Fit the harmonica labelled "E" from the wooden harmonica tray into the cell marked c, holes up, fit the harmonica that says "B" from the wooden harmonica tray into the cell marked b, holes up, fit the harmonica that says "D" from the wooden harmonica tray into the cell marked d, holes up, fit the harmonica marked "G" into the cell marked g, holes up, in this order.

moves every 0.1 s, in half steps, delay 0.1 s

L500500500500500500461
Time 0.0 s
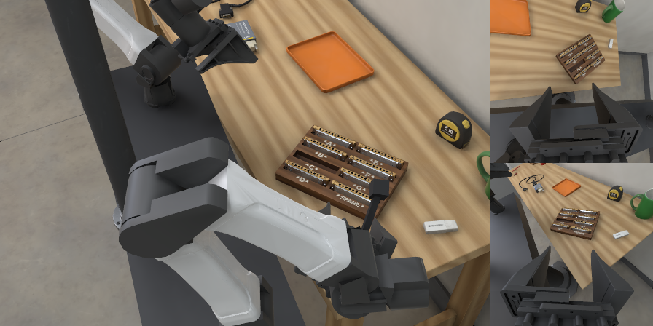C548 R534687389503555584591533475075 L493675477558580486539457419075

L507502498496494502500
L517506495491486505500
L529510490484476508500
L541512487477466510500
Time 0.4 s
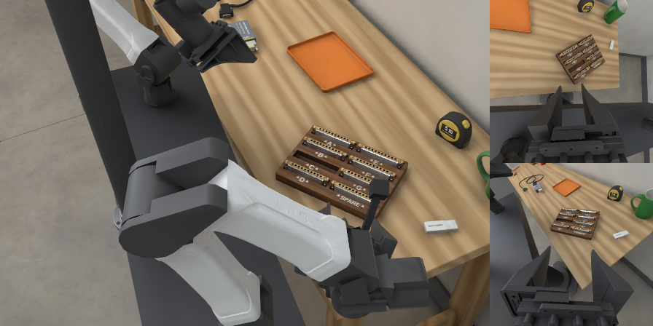C548 R534687389503555584591533475075 L495677477557581486545455423036

L552518483469454513500
L559528481461442517500
L566540478455432521500
L569550478453428524500
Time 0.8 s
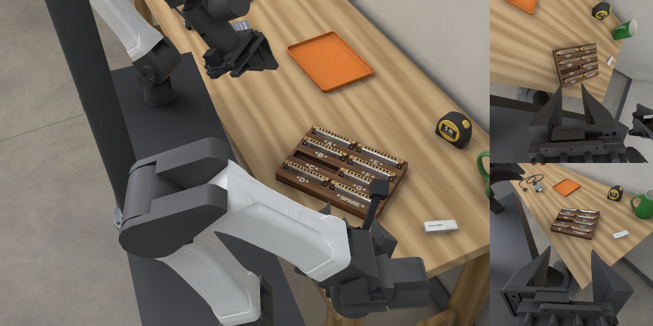C548 R534687389503555584591533475075 L505681473553583486571447453036

L572562478450422527500
L573568479449420526500
L569574481449420526500
L561578482449422526500
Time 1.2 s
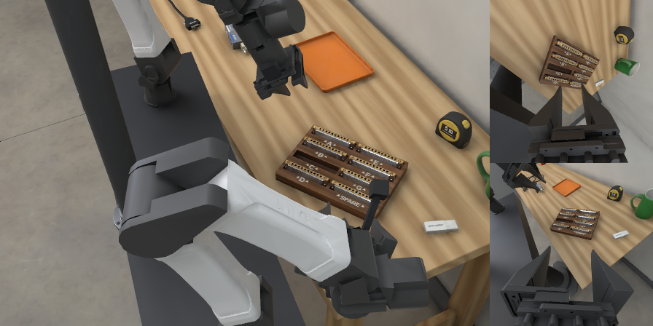C548 R534687389503555584591533475075 L517691469547587483588453505036

L549578483452426525500
L538574487456432523500
L529568492461440520500
L522562495468450518500
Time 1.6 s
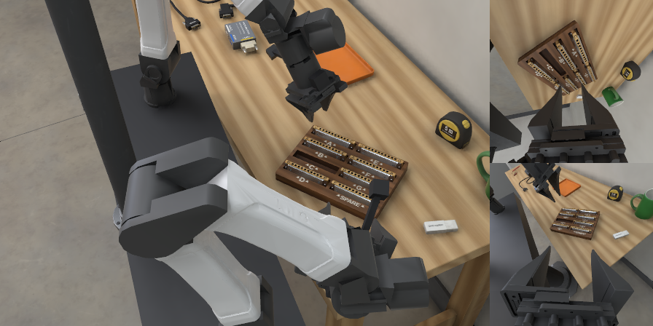C548 R534687389503555584591533475075 L528708465543587476574482564036

L517546495474462513500
L514534496481472508500
L511520496488482506500
hold
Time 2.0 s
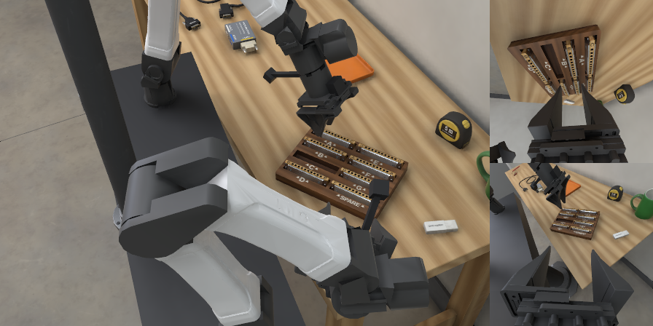C548 R534687389503555584591533475075 L531716465542586472557498582036

hold
hold
L502520501497498500500
L505538504
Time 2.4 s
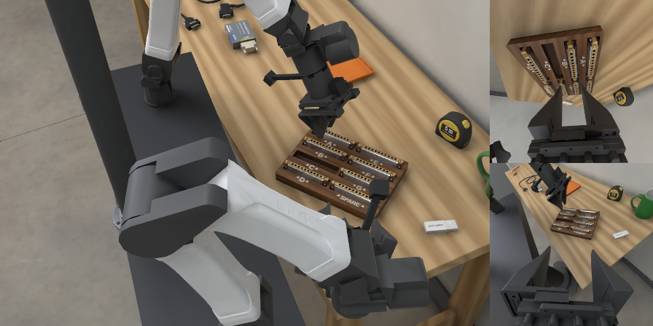C548 R534687389503555584591533475075 L532717464542586472556500583036

L505554504497498500500
L505556504496496499500
L500550503
L498538503
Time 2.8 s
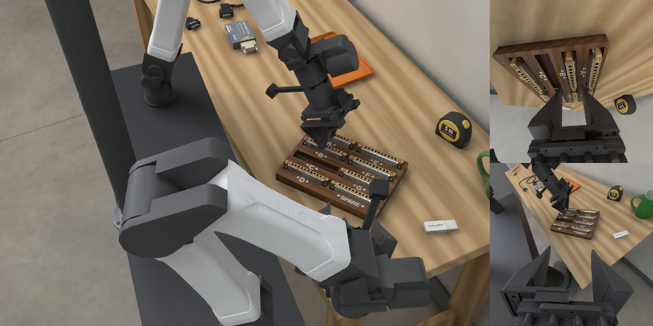C548 R534687389503555584591533475075 L533727465543585471554502584036

L497526500
L499518502
L499512502
hold
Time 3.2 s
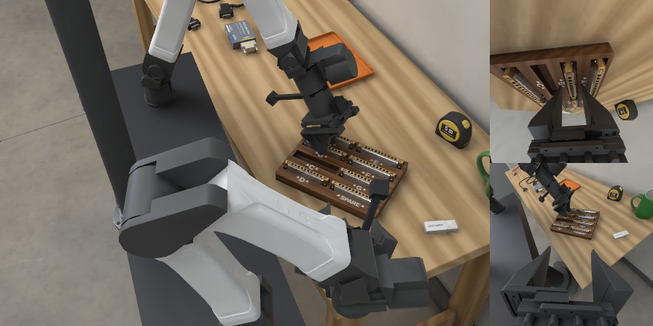C548 R534687389503555584591533475075 L533731465544585471554502584036

hold
L496504502
L496504502499500502464
hold
L497504500
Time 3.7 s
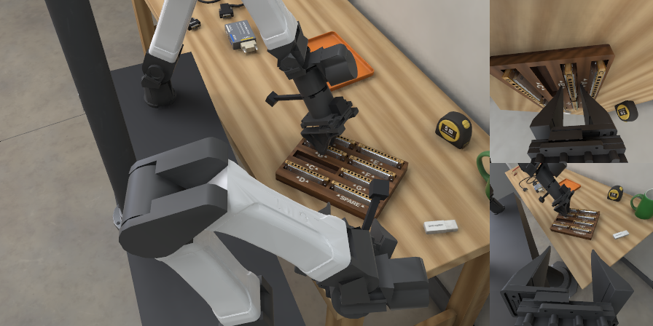C548 R534687389503555584591533475075 L533731465543585470554502584021

hold
L499502502500500500500
L503492500501500498500
L507480501500500497500
L510464500
L508452493
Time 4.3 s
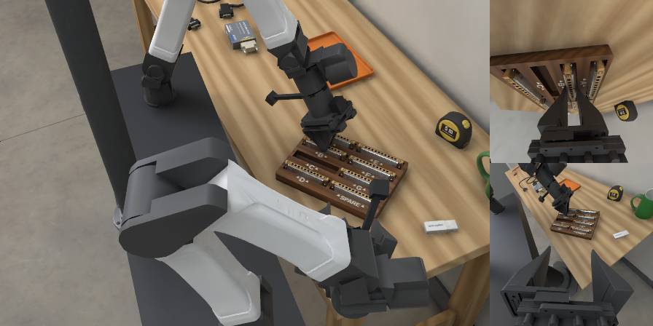C548 R534687389503555584591533475075 L533730465543585471554502584017

L504446485496502502500
L496450479491500511500
L487466469488500521500
L477484461487500526500
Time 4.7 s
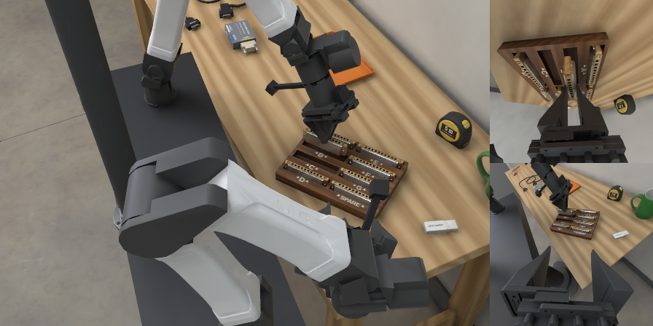C548 R534687389503555584591533475075 L532722463540586469554506584017

L477496464489502520500
L486500473493502512500
L494500485
L499500492
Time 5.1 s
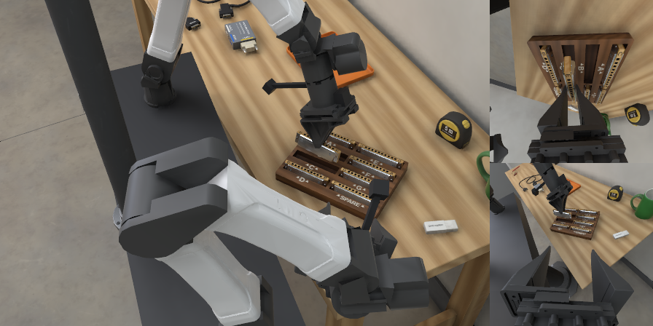C548 R534687389503555584591533475075 L528721458527589463553519583017

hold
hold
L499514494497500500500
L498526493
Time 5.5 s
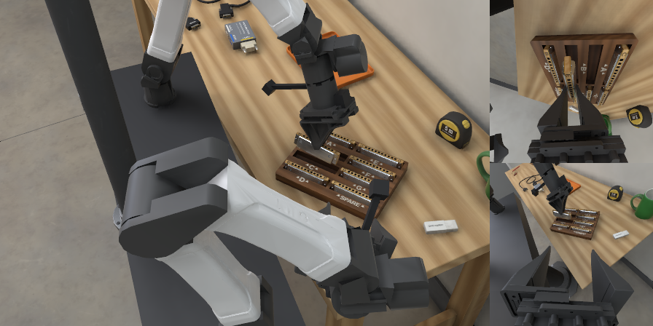C548 R534687389503555584591533475075 L528721457527589462552519583017

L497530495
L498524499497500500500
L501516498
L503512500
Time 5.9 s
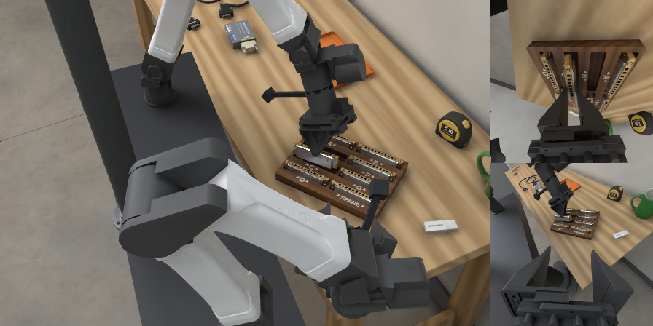C548 R534687389503555584591533475075 L527726457526588462552520583017

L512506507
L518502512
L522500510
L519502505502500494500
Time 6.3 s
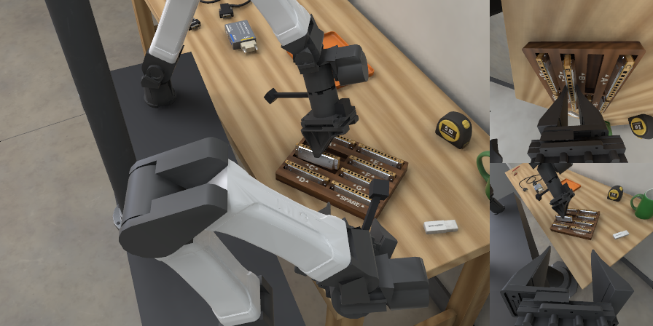C548 R534687389503555584591533475075 L528728458525588461552522582017

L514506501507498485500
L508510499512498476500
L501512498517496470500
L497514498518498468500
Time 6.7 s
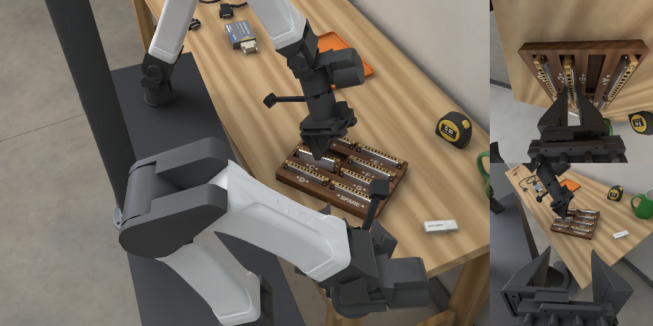C548 R534687389503555584591533475075 L528729457532587463554515583017

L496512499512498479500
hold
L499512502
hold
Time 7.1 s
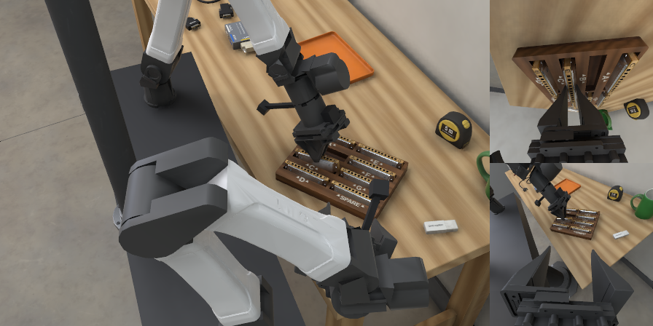C548 R534687389503555584591533475075 L528729456543585469554504584017

L500508503
L503494502501500498500
L506478502500500497500
L507468501
L511462499500500497500
L511466496499500507500
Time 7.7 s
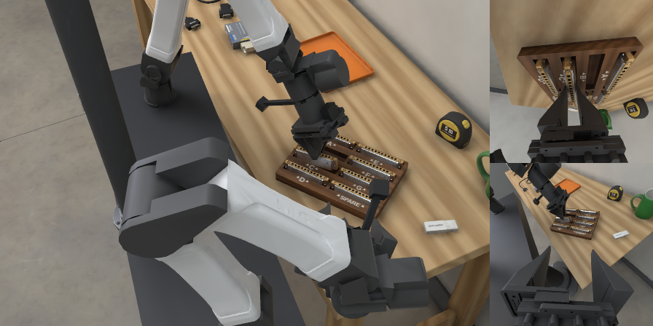C548 R534687389503555584591533475075 L527727457542585469554504584017

L508474496498502519500
L507480498499504527500
L503486500501504531500
L499492502501504531500
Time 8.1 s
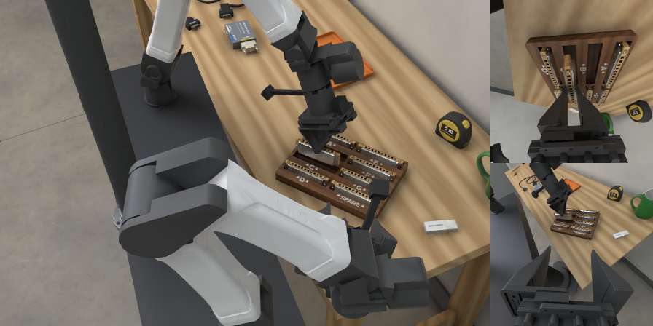C548 R534687389503555584591533475075 L528722456529590468554512583017

L496494502499502527500
L498496503499500517500
hold
hold
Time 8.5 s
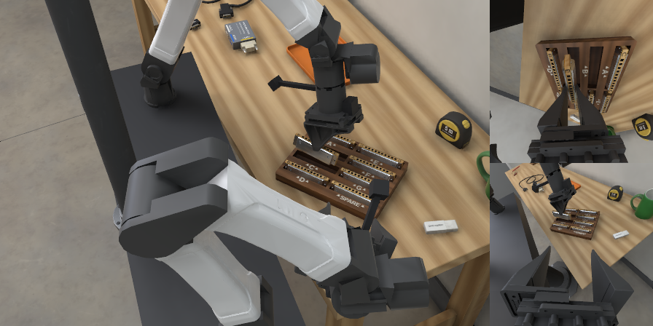C548 R534687389503555584591533475075 L527722457514594468552520583017

hold
L504514501
L505526504
L502530501
L498524499
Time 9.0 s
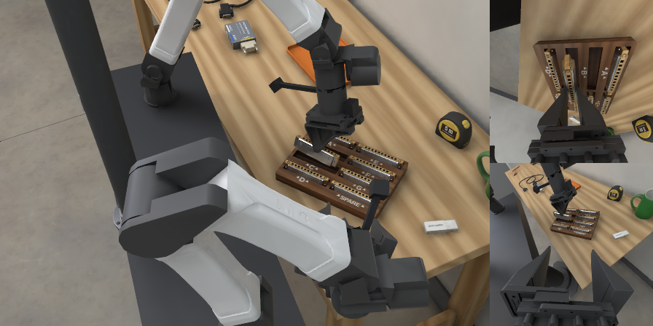C548 R534687389503555584591533475075 L528724457514594468552520583017

L500516500
L503512505
L509508505
L515506507
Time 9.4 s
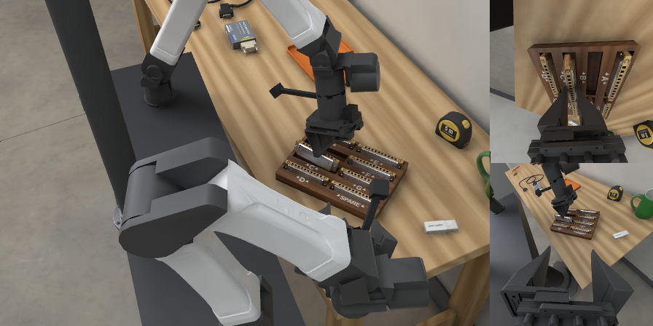C548 R534687389503555584591533475075 L528728457514594468552520583017

L518504507
L518506507501498496500
L513506503506498487500
L507508498510498478500
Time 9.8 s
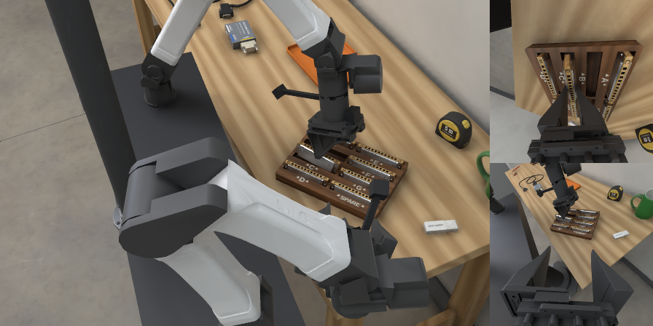C548 R534687389503555584591533475075 L529729458512594467552522582017

L501512498515498468500
L498512496516498467500
L500506497512498476500
hold
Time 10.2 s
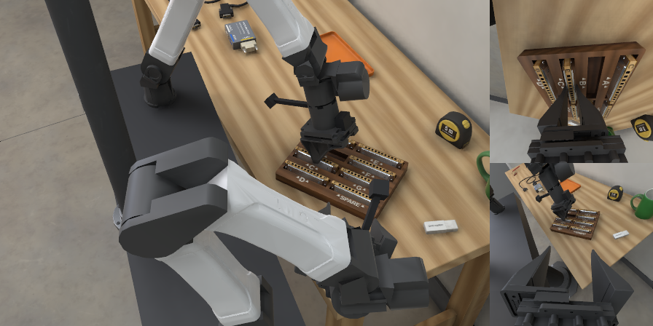C548 R534687389503555584591533475075 L527731456527593475554507584017

L500502500
hold
L500502500501502498519
hold
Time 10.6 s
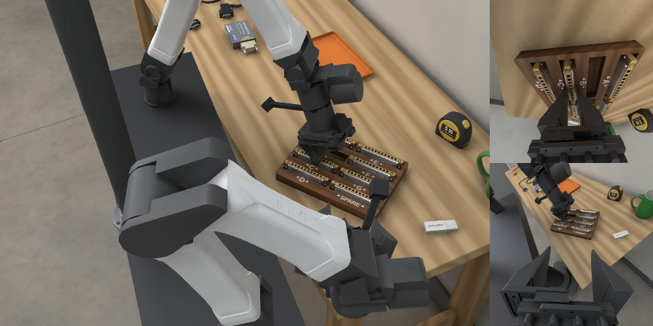C548 R534687389503555584591533475075 L528732456531592477554503584017

hold
hold
L502498501
L502484504500498500500
L500468500500498497500
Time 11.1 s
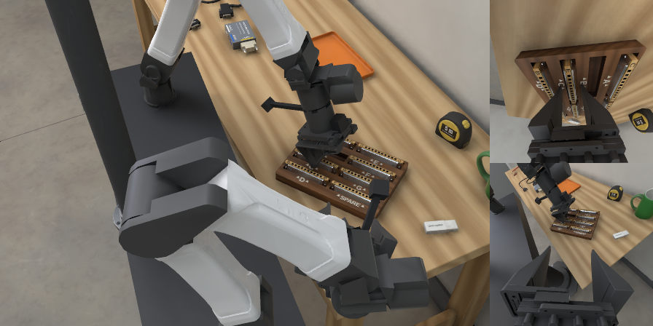C548 R534687389503555584591533475075 L528732456531592476554503584036

L492458484496500489500
L484462469492498481500
L474488459491500480500
L472514458491500483500
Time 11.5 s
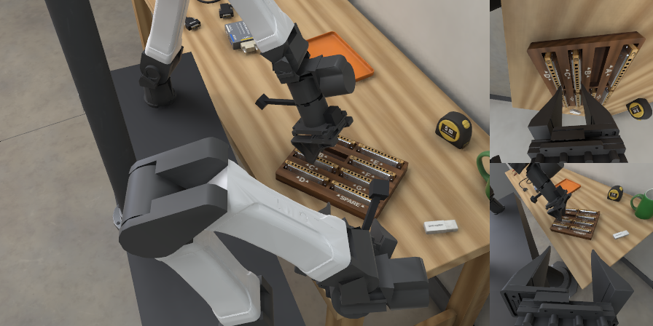C548 R534687389503555584591533475075 L525725452538589474553502584036

L479530475
L488534493
L496528499
L497520500
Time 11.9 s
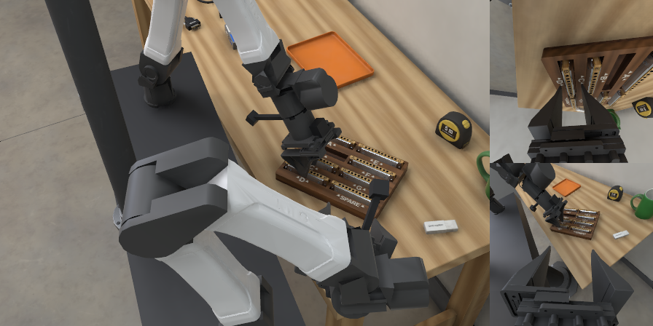C548 R534687389503555584591533475075 L522730448543585471554502584036

L497512500
hold
hold
L497508500500500503464
hold
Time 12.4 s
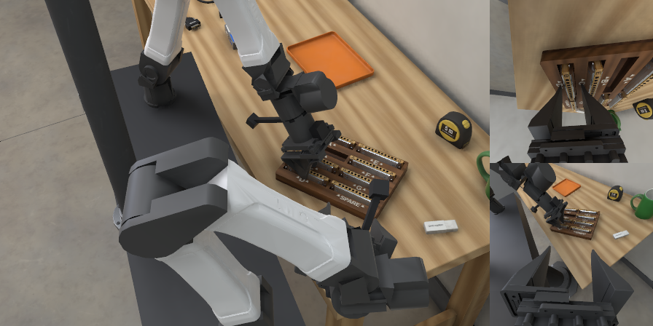C548 R534687389503555584591533475075 L522731448544585470554502584036

hold
hold
L499500502502500501500
L501488498501500498500
L502472494500500497500
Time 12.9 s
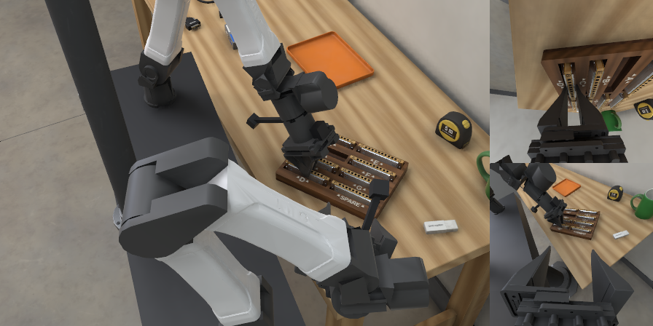C548 R534687389503555584591533475075 L522731448543585470554502584017

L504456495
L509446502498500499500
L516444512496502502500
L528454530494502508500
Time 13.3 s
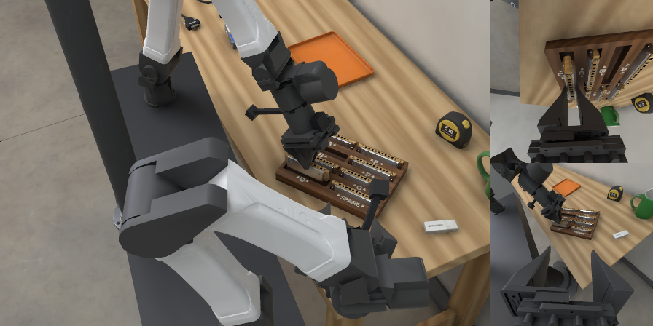C548 R534687389503555584591533475075 L522724448543585470554503584017

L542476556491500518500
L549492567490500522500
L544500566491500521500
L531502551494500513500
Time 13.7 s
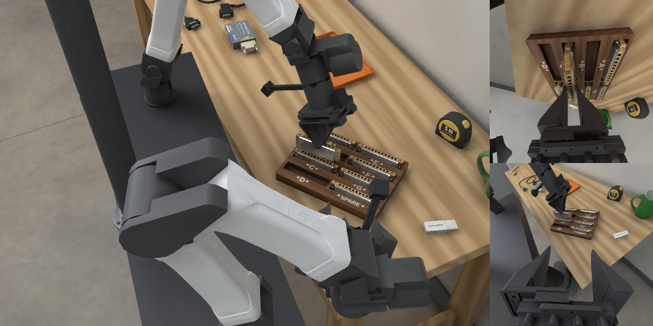C548 R534687389503555584591533475075 L530720459532588465554514583017

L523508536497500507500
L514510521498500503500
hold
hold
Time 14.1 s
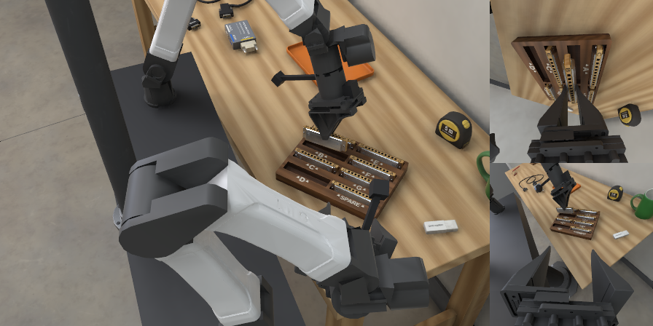C548 R534687389503555584591533475075 L533722465527589463553518583017

hold
L503500500503502505500
L501502498507504511500
L503500500510504513500
L501498498510504513500
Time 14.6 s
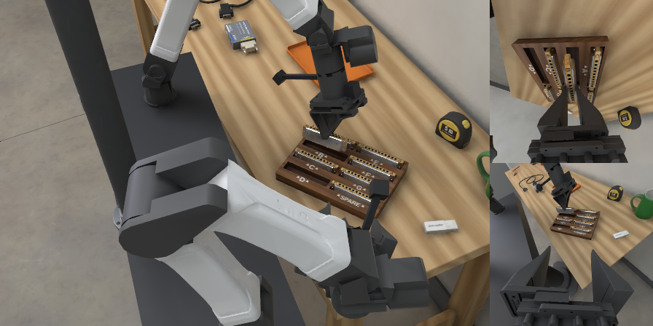C548 R534687389503555584591533475075 L533722465524591465553518583017

L503498500510502513500
L503500500510502513500
L504512501505502509500
L503524500
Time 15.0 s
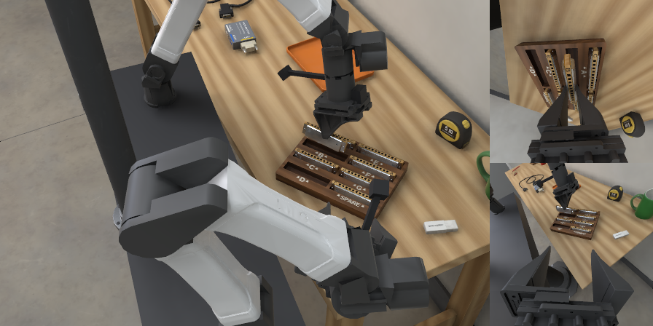C548 R534687389503555584591533475075 L533722466514595471553517583017

L500530497
L500524497
L502518501
L502512501500500500500
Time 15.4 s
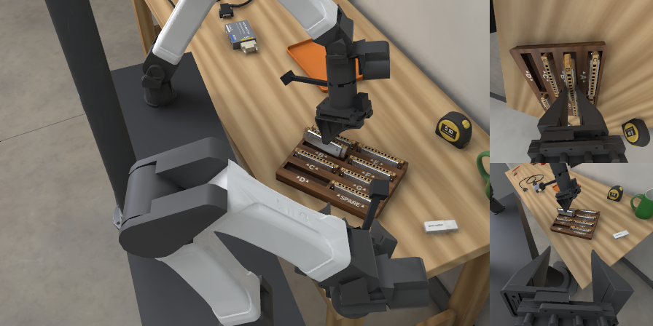C548 R534687389503555584591533475075 L533727466513595472553518583017

L509508505
L515506510
L518504509500498500500
L518504507501498496500
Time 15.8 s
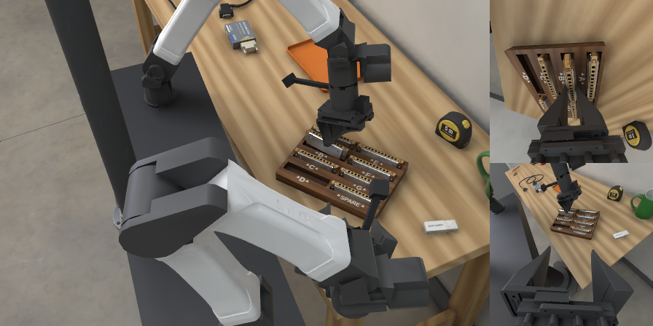C548 R534687389503555584591533475075 L534729466512595471553519583017

L514504501506498487500
L510508497510498478500
L504510498515498468500
L501508496516498467500
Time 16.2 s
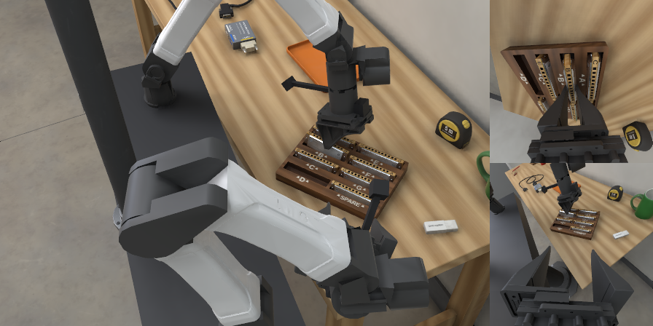C548 R534687389503555584591533475075 L534730465516595473553515583017

L502504497512500476500
hold
hold
L501500498500500497519
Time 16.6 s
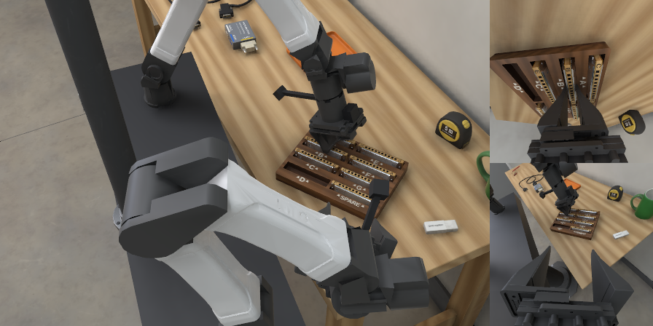C548 R534687389503555584591533475075 L534732465529593480554501584017

hold
hold
hold
L503496502
L503482502
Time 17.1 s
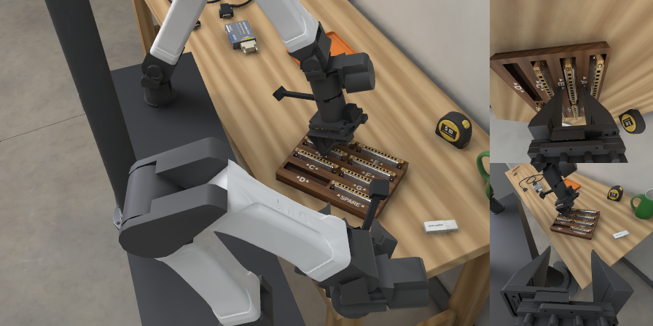C548 R534687389503555584591533475075 L534732464530593479554501584036

L507468498502500501500
L515458484500500500500
L529460470498498493500
L544474445494500488500
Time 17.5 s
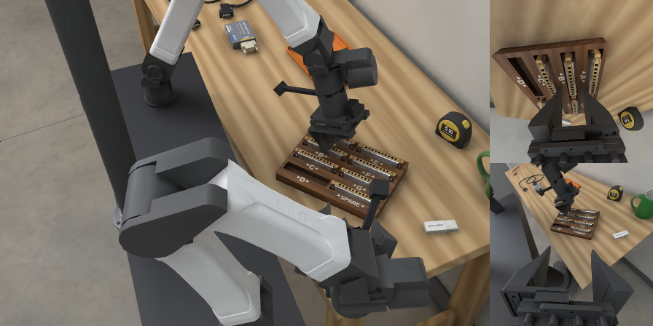C548 R534687389503555584591533475075 L535728464529593479554502584036

L556490427490500484500
L563500417488500480500
L557506422488500483500
L544516435492500488500
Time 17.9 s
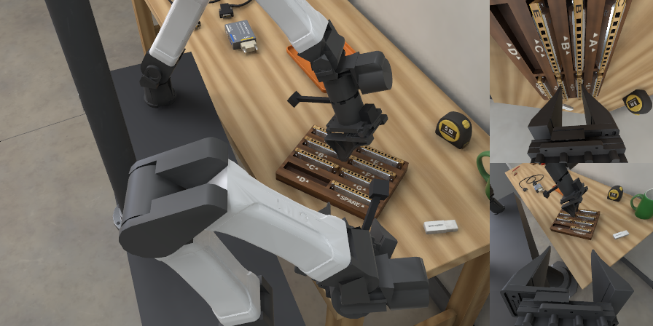C548 R534687389503555584591533475075 L544724451538589474554501584036

L532526454495500493500
L513534474
L502536488500500500500
L498528496
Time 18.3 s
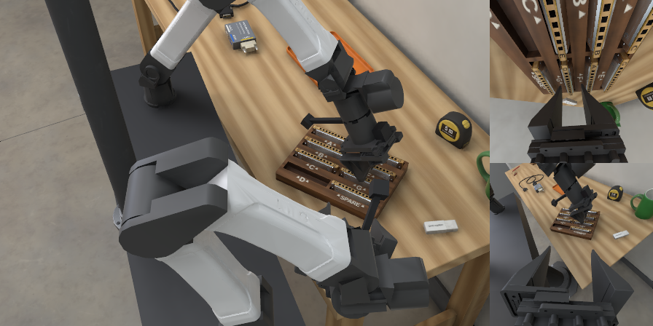C548 R534687389503555584591533475075 L551729442543585470554502584036

L498518499
L497512500
hold
hold
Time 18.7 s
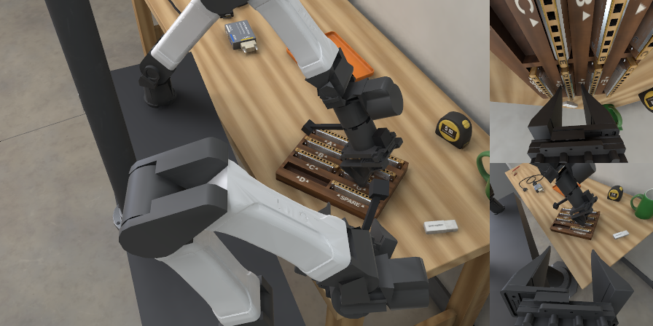C548 R534687389503555584591533475075 L551731441544585470554502584036

L492512501500500503464
hold
hold
hold
L496504502
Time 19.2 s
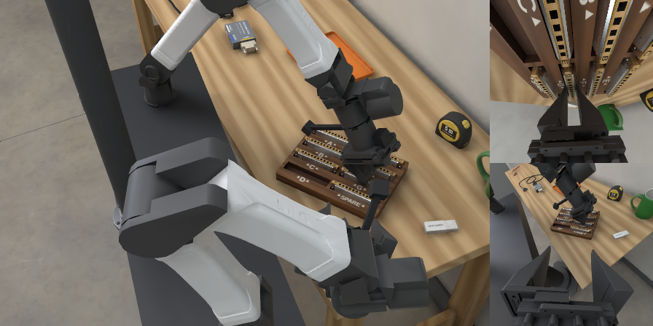C548 R534687389503555584591533475075 L551731441544584469554502584017

L500486497501500498500
L502470497
L505454497500500497500
L498444499498500499500
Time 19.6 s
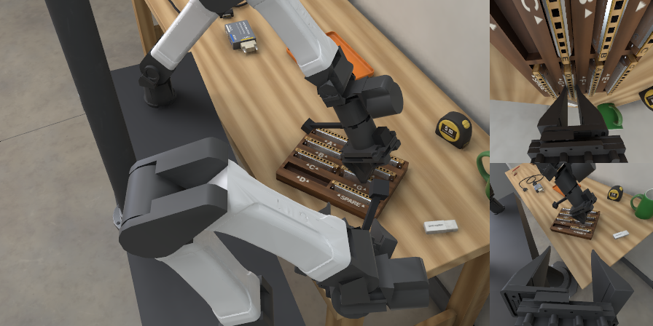C548 R534687389503555584591533475075 L551729441544585470554502584017

L489440501497500500500
L465450505495500506500
L434470512493502512500
L413488520491502518500
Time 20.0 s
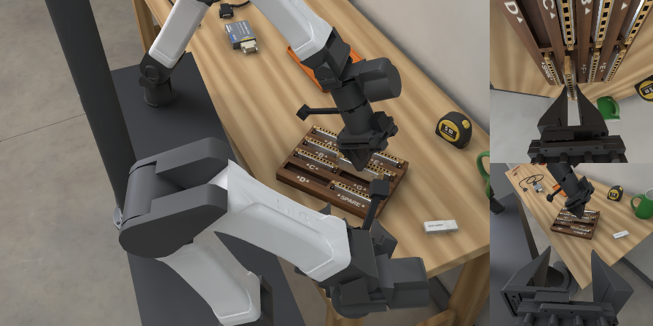C548 R534687389503555584591533475075 L546720442541585468554505584017

L406496525489500520500
L416496522491498518500
L432496515491500511500
L453496508493500505500
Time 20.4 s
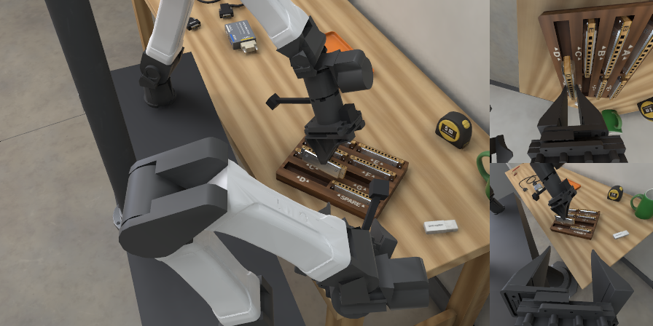C548 R534687389503555584591533475075 L529720446529588463553517583017

L466500504
L480502502
hold
hold
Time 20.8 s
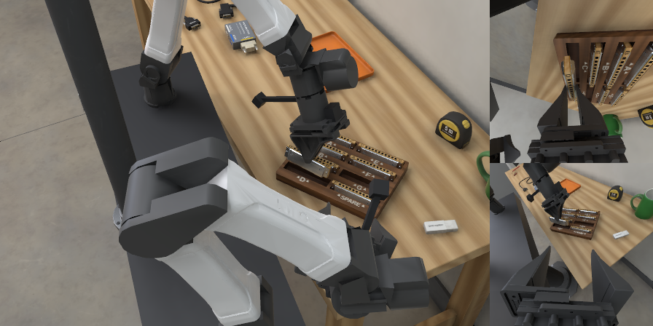C548 R534687389503555584591533475075 L522721447527588462553519583017

hold
L503510500500500497500
L502526501
L502530501501500498500
L500526497
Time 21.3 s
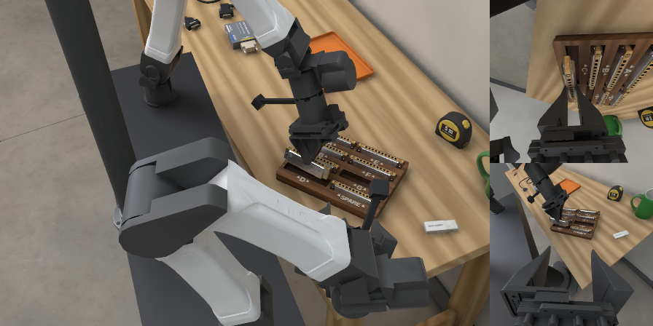C548 R534687389503555584591533475075 L522723448528588462553519583017

L504518501
L505514504
L509508505
L517504508
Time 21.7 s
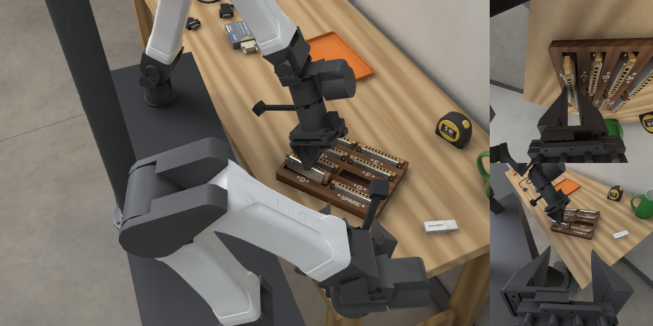C548 R534687389503555584591533475075 L522727448528588463553518583017

L521504506498500499500
L519506502501500496500
L511506499506498487500
L507508495509498476500
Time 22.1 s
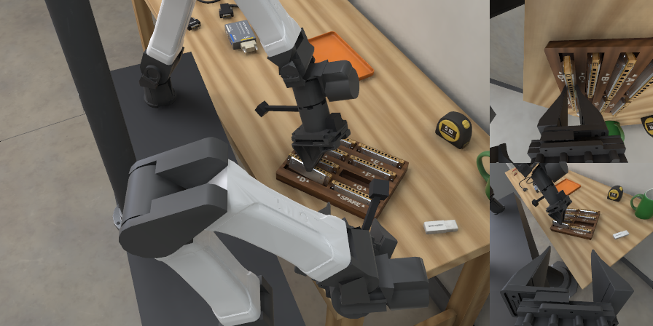C548 R534687389503555584591533475075 L523728449527589462553519582017

L502512494512496469500
L496510492515498468500
L498504493510498478500
L500502497
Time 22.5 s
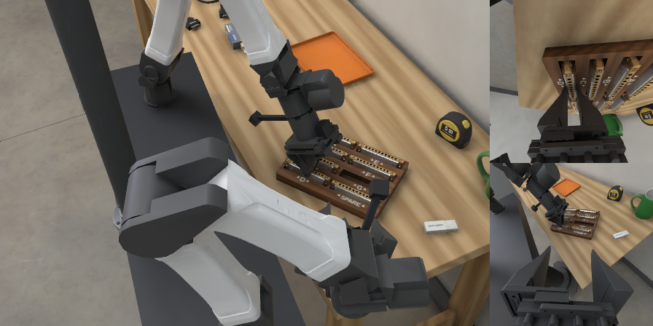C548 R534687389503555584591533475075 L522731447541586469554505584017

hold
hold
L500502497500500497519
hold
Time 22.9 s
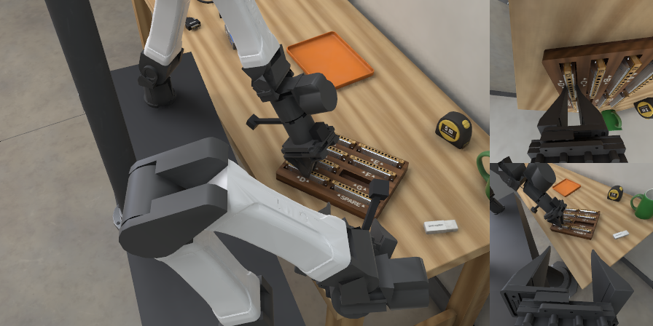C548 R534687389503555584591533475075 L522731447544585471554501584017

hold
L495502496499502502500
L497492498
L498478499499500502500
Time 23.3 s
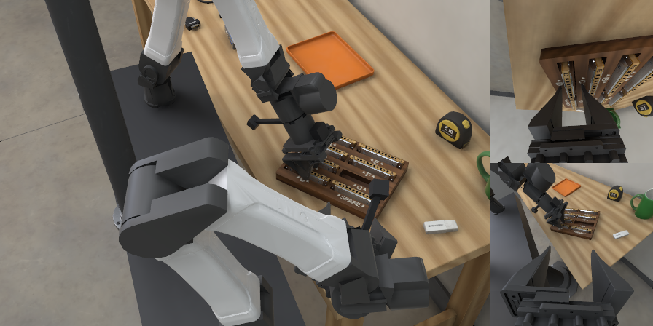C548 R534687389503555584591533475075 L523731447545584471554500584036

L510466500499500502500
L529462502499502502500
L555470511499502502500
L578486521
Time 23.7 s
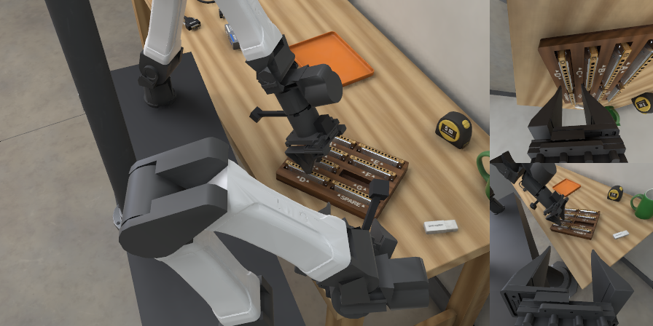C548 R534687389503555584591533475075 L526726448543585471554501584036

L594500529
L602502533
L603502534
L600502531
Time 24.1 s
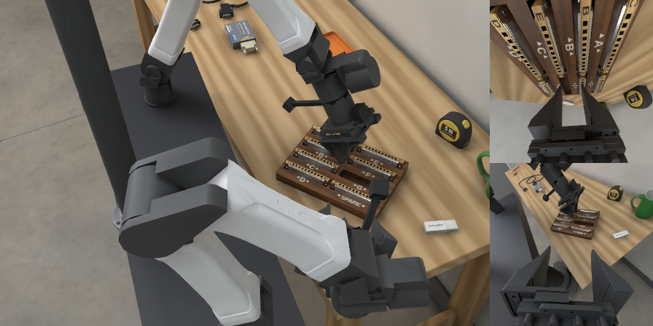C548 R534687389503555584591533475075 L544724453544585470554501584036

L584510526500500503500
L563520517
L538532513
L517538508
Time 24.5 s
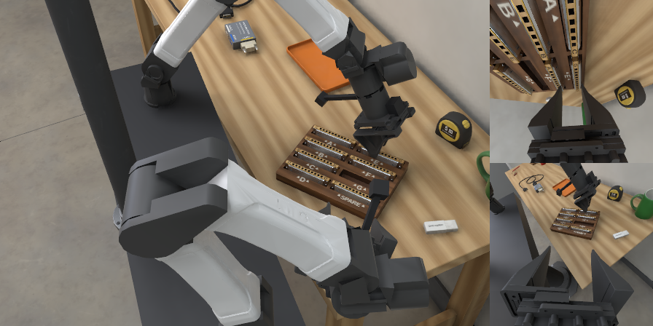C548 R534687389503555584591533475075 L560726457544585470554501584036

L505534504
L503524500
L504514501
hold
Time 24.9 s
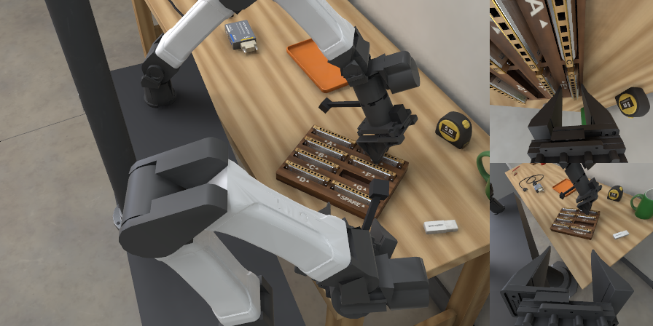C548 R534687389503555584591533475075 L561731458543585470555501584036

hold
L499508502
hold
L497510500499500502464
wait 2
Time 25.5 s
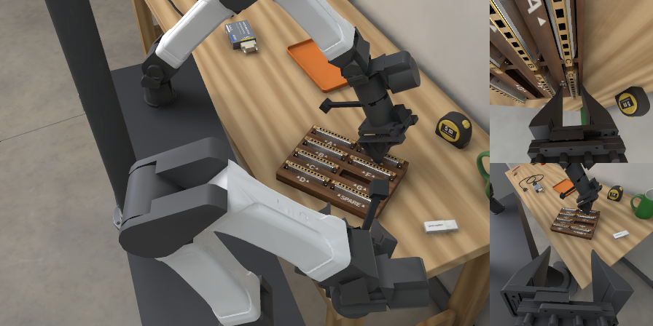C548 R534687389503555584591533475075 L562731458544585470554501584023

L494510501500502503500
L494510501
hold
L499502502499500502500
L505486504500500500500
L507470503498500499500
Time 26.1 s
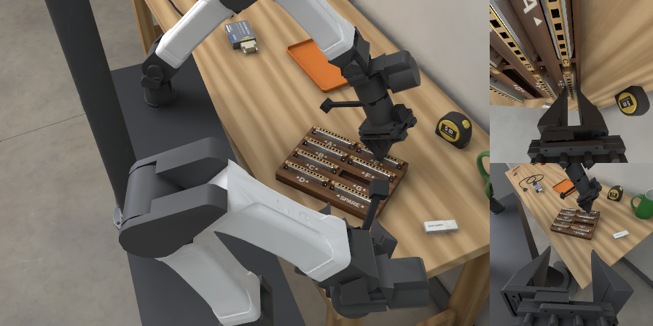C548 R534687389503555584591533475075 L562731458544585470555501584017

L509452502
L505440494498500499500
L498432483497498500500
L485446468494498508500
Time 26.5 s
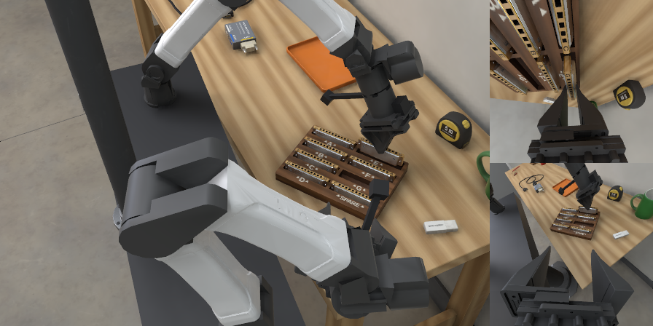C548 R534687389503555584591533475075 L562724457542585470555502584017

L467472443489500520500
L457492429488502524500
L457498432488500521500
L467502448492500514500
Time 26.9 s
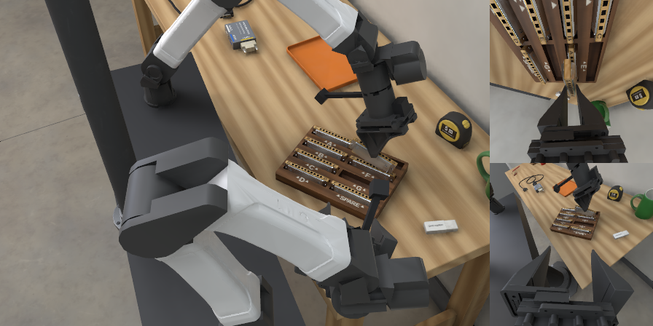C548 R534687389503555584591533475075 L555720447531588465554514583017

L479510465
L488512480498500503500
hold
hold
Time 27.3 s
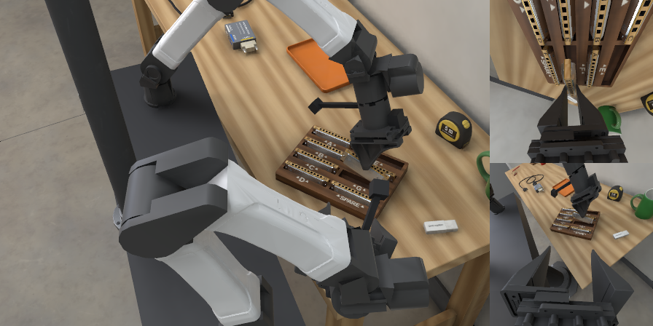C548 R534687389503555584591533475075 L551721442527589462552519583017

hold
L502496497495498493500
L504492498490496490500
L502490497488498486500
L505486497487498484500
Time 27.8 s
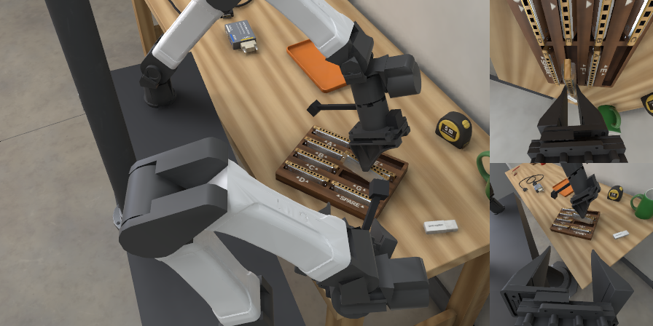C548 R534687389503555584591533475075 L551721442530587461552520583017

L507484498487496484500
L508488496488496486500
L504504498
L500522500
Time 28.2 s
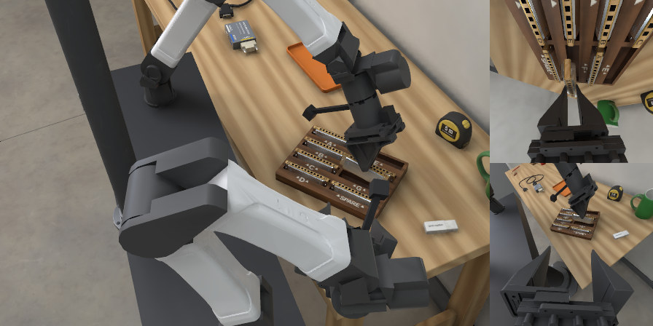C548 R534687389503555584591533475075 L551721441538581456552521583017

L502524501
L503522500
L504516501
L506512502
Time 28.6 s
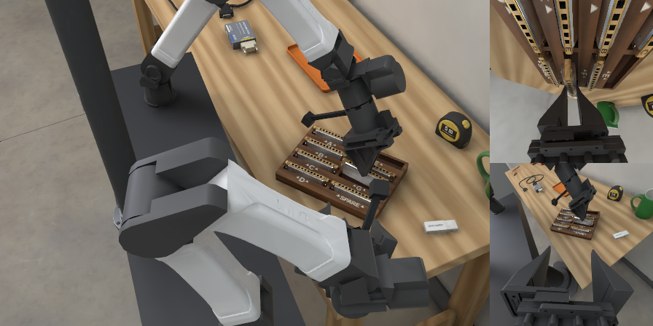C548 R534687389503555584591533475075 L551725442540580455552521583017

L512508507
L519504508500502500500
L523500506
L522500505502500494500
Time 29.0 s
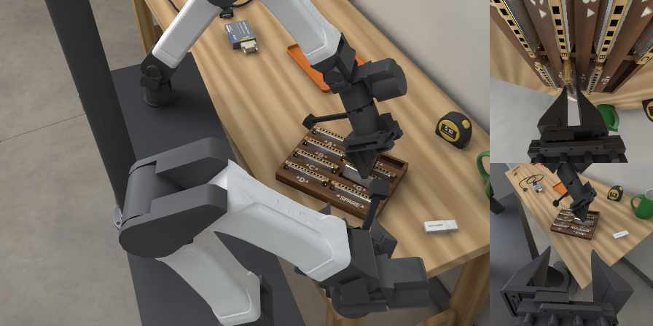C548 R534687389503555584591533475075 L551727442538580454553522582017

L513502503504498485500
L508506496509498476500
L504510498513496467500
L501506496517498465500
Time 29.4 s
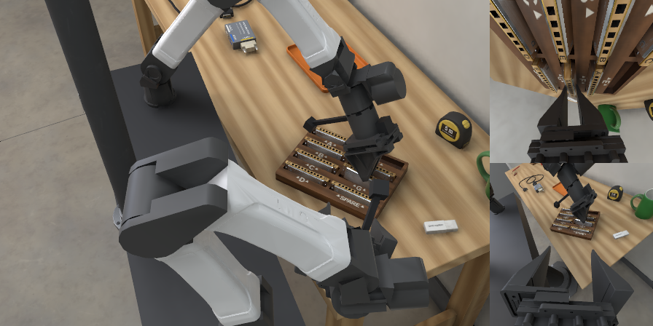C548 R534687389503555584591533475075 L551729441541579455554518582017

L500502497512498476500
hold
hold
hold
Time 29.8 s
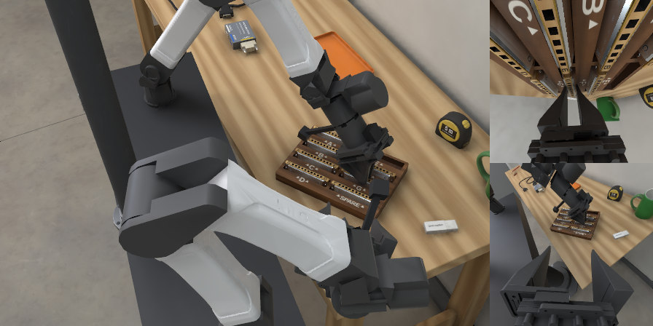C548 R534687389503555584591533475075 L551730441553576462555504584017

L501498498500500497519
hold
hold
hold
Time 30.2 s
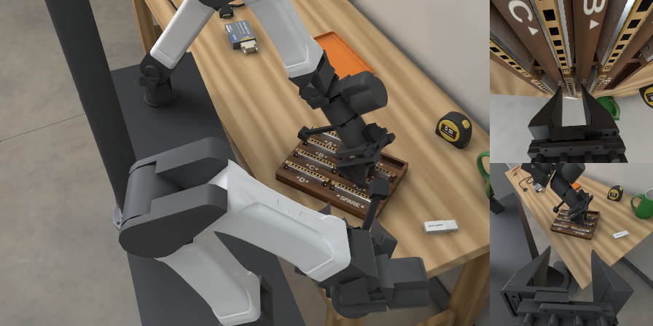C548 R534687389503555584591533475075 L551730440553575461555504583036

L502490501
L503474502
L495456506502500501500
L484438513
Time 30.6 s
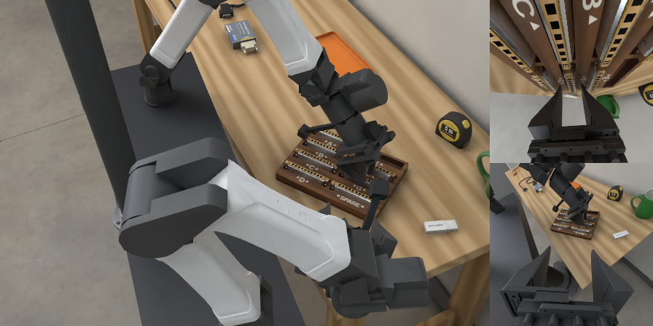C548 R534687389503555584591533475075 L551728441553575461555504584036

L470426522
L451420530
L437428534
L430442536500500503500
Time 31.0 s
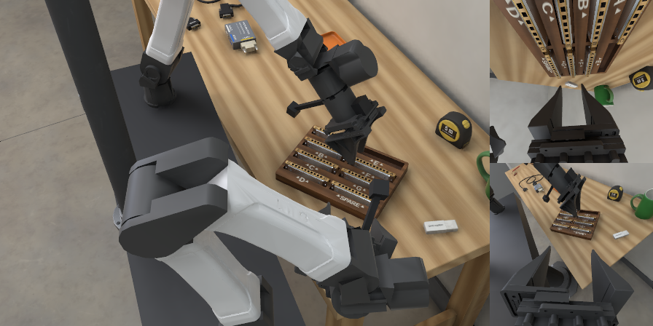C548 R534687389503555584591533475075 L544713445554575462555504584036

L434458534
L442470531
L460480522
hold
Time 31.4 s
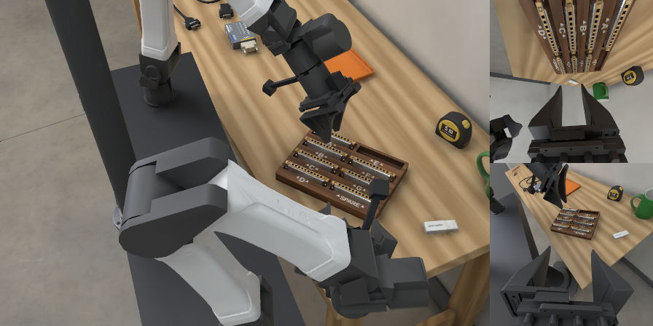C548 R534687389503555584591533475075 L532705451553576462555504584036

hold
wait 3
L498500503
hold
hold
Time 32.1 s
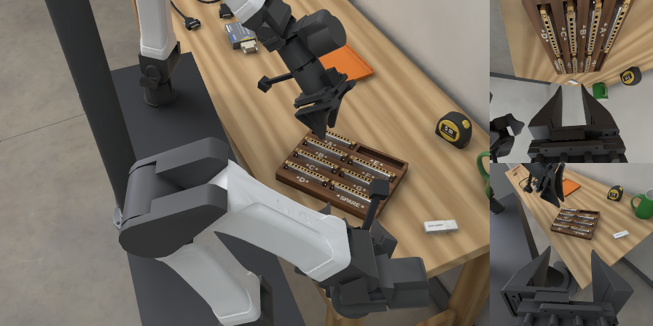C548 R534687389503555584591533475075 L531705452553576462554504584036

hold
hold
hold
hold
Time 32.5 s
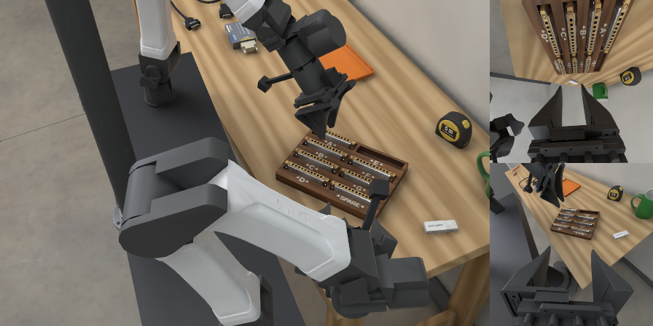C548 R534687389503555584591533475075 L531705452553576462554504584036

hold
hold
hold
hold
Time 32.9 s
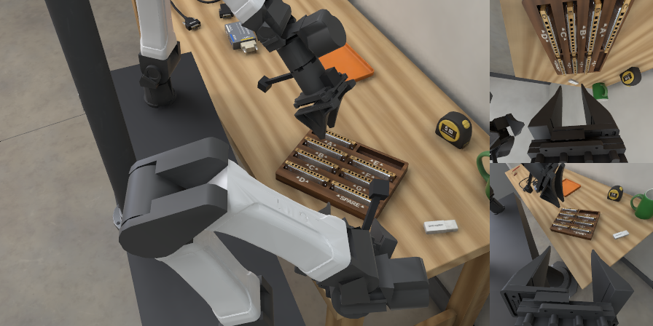C548 R534687389503555584591533475075 L531705452553576462554504584036

done
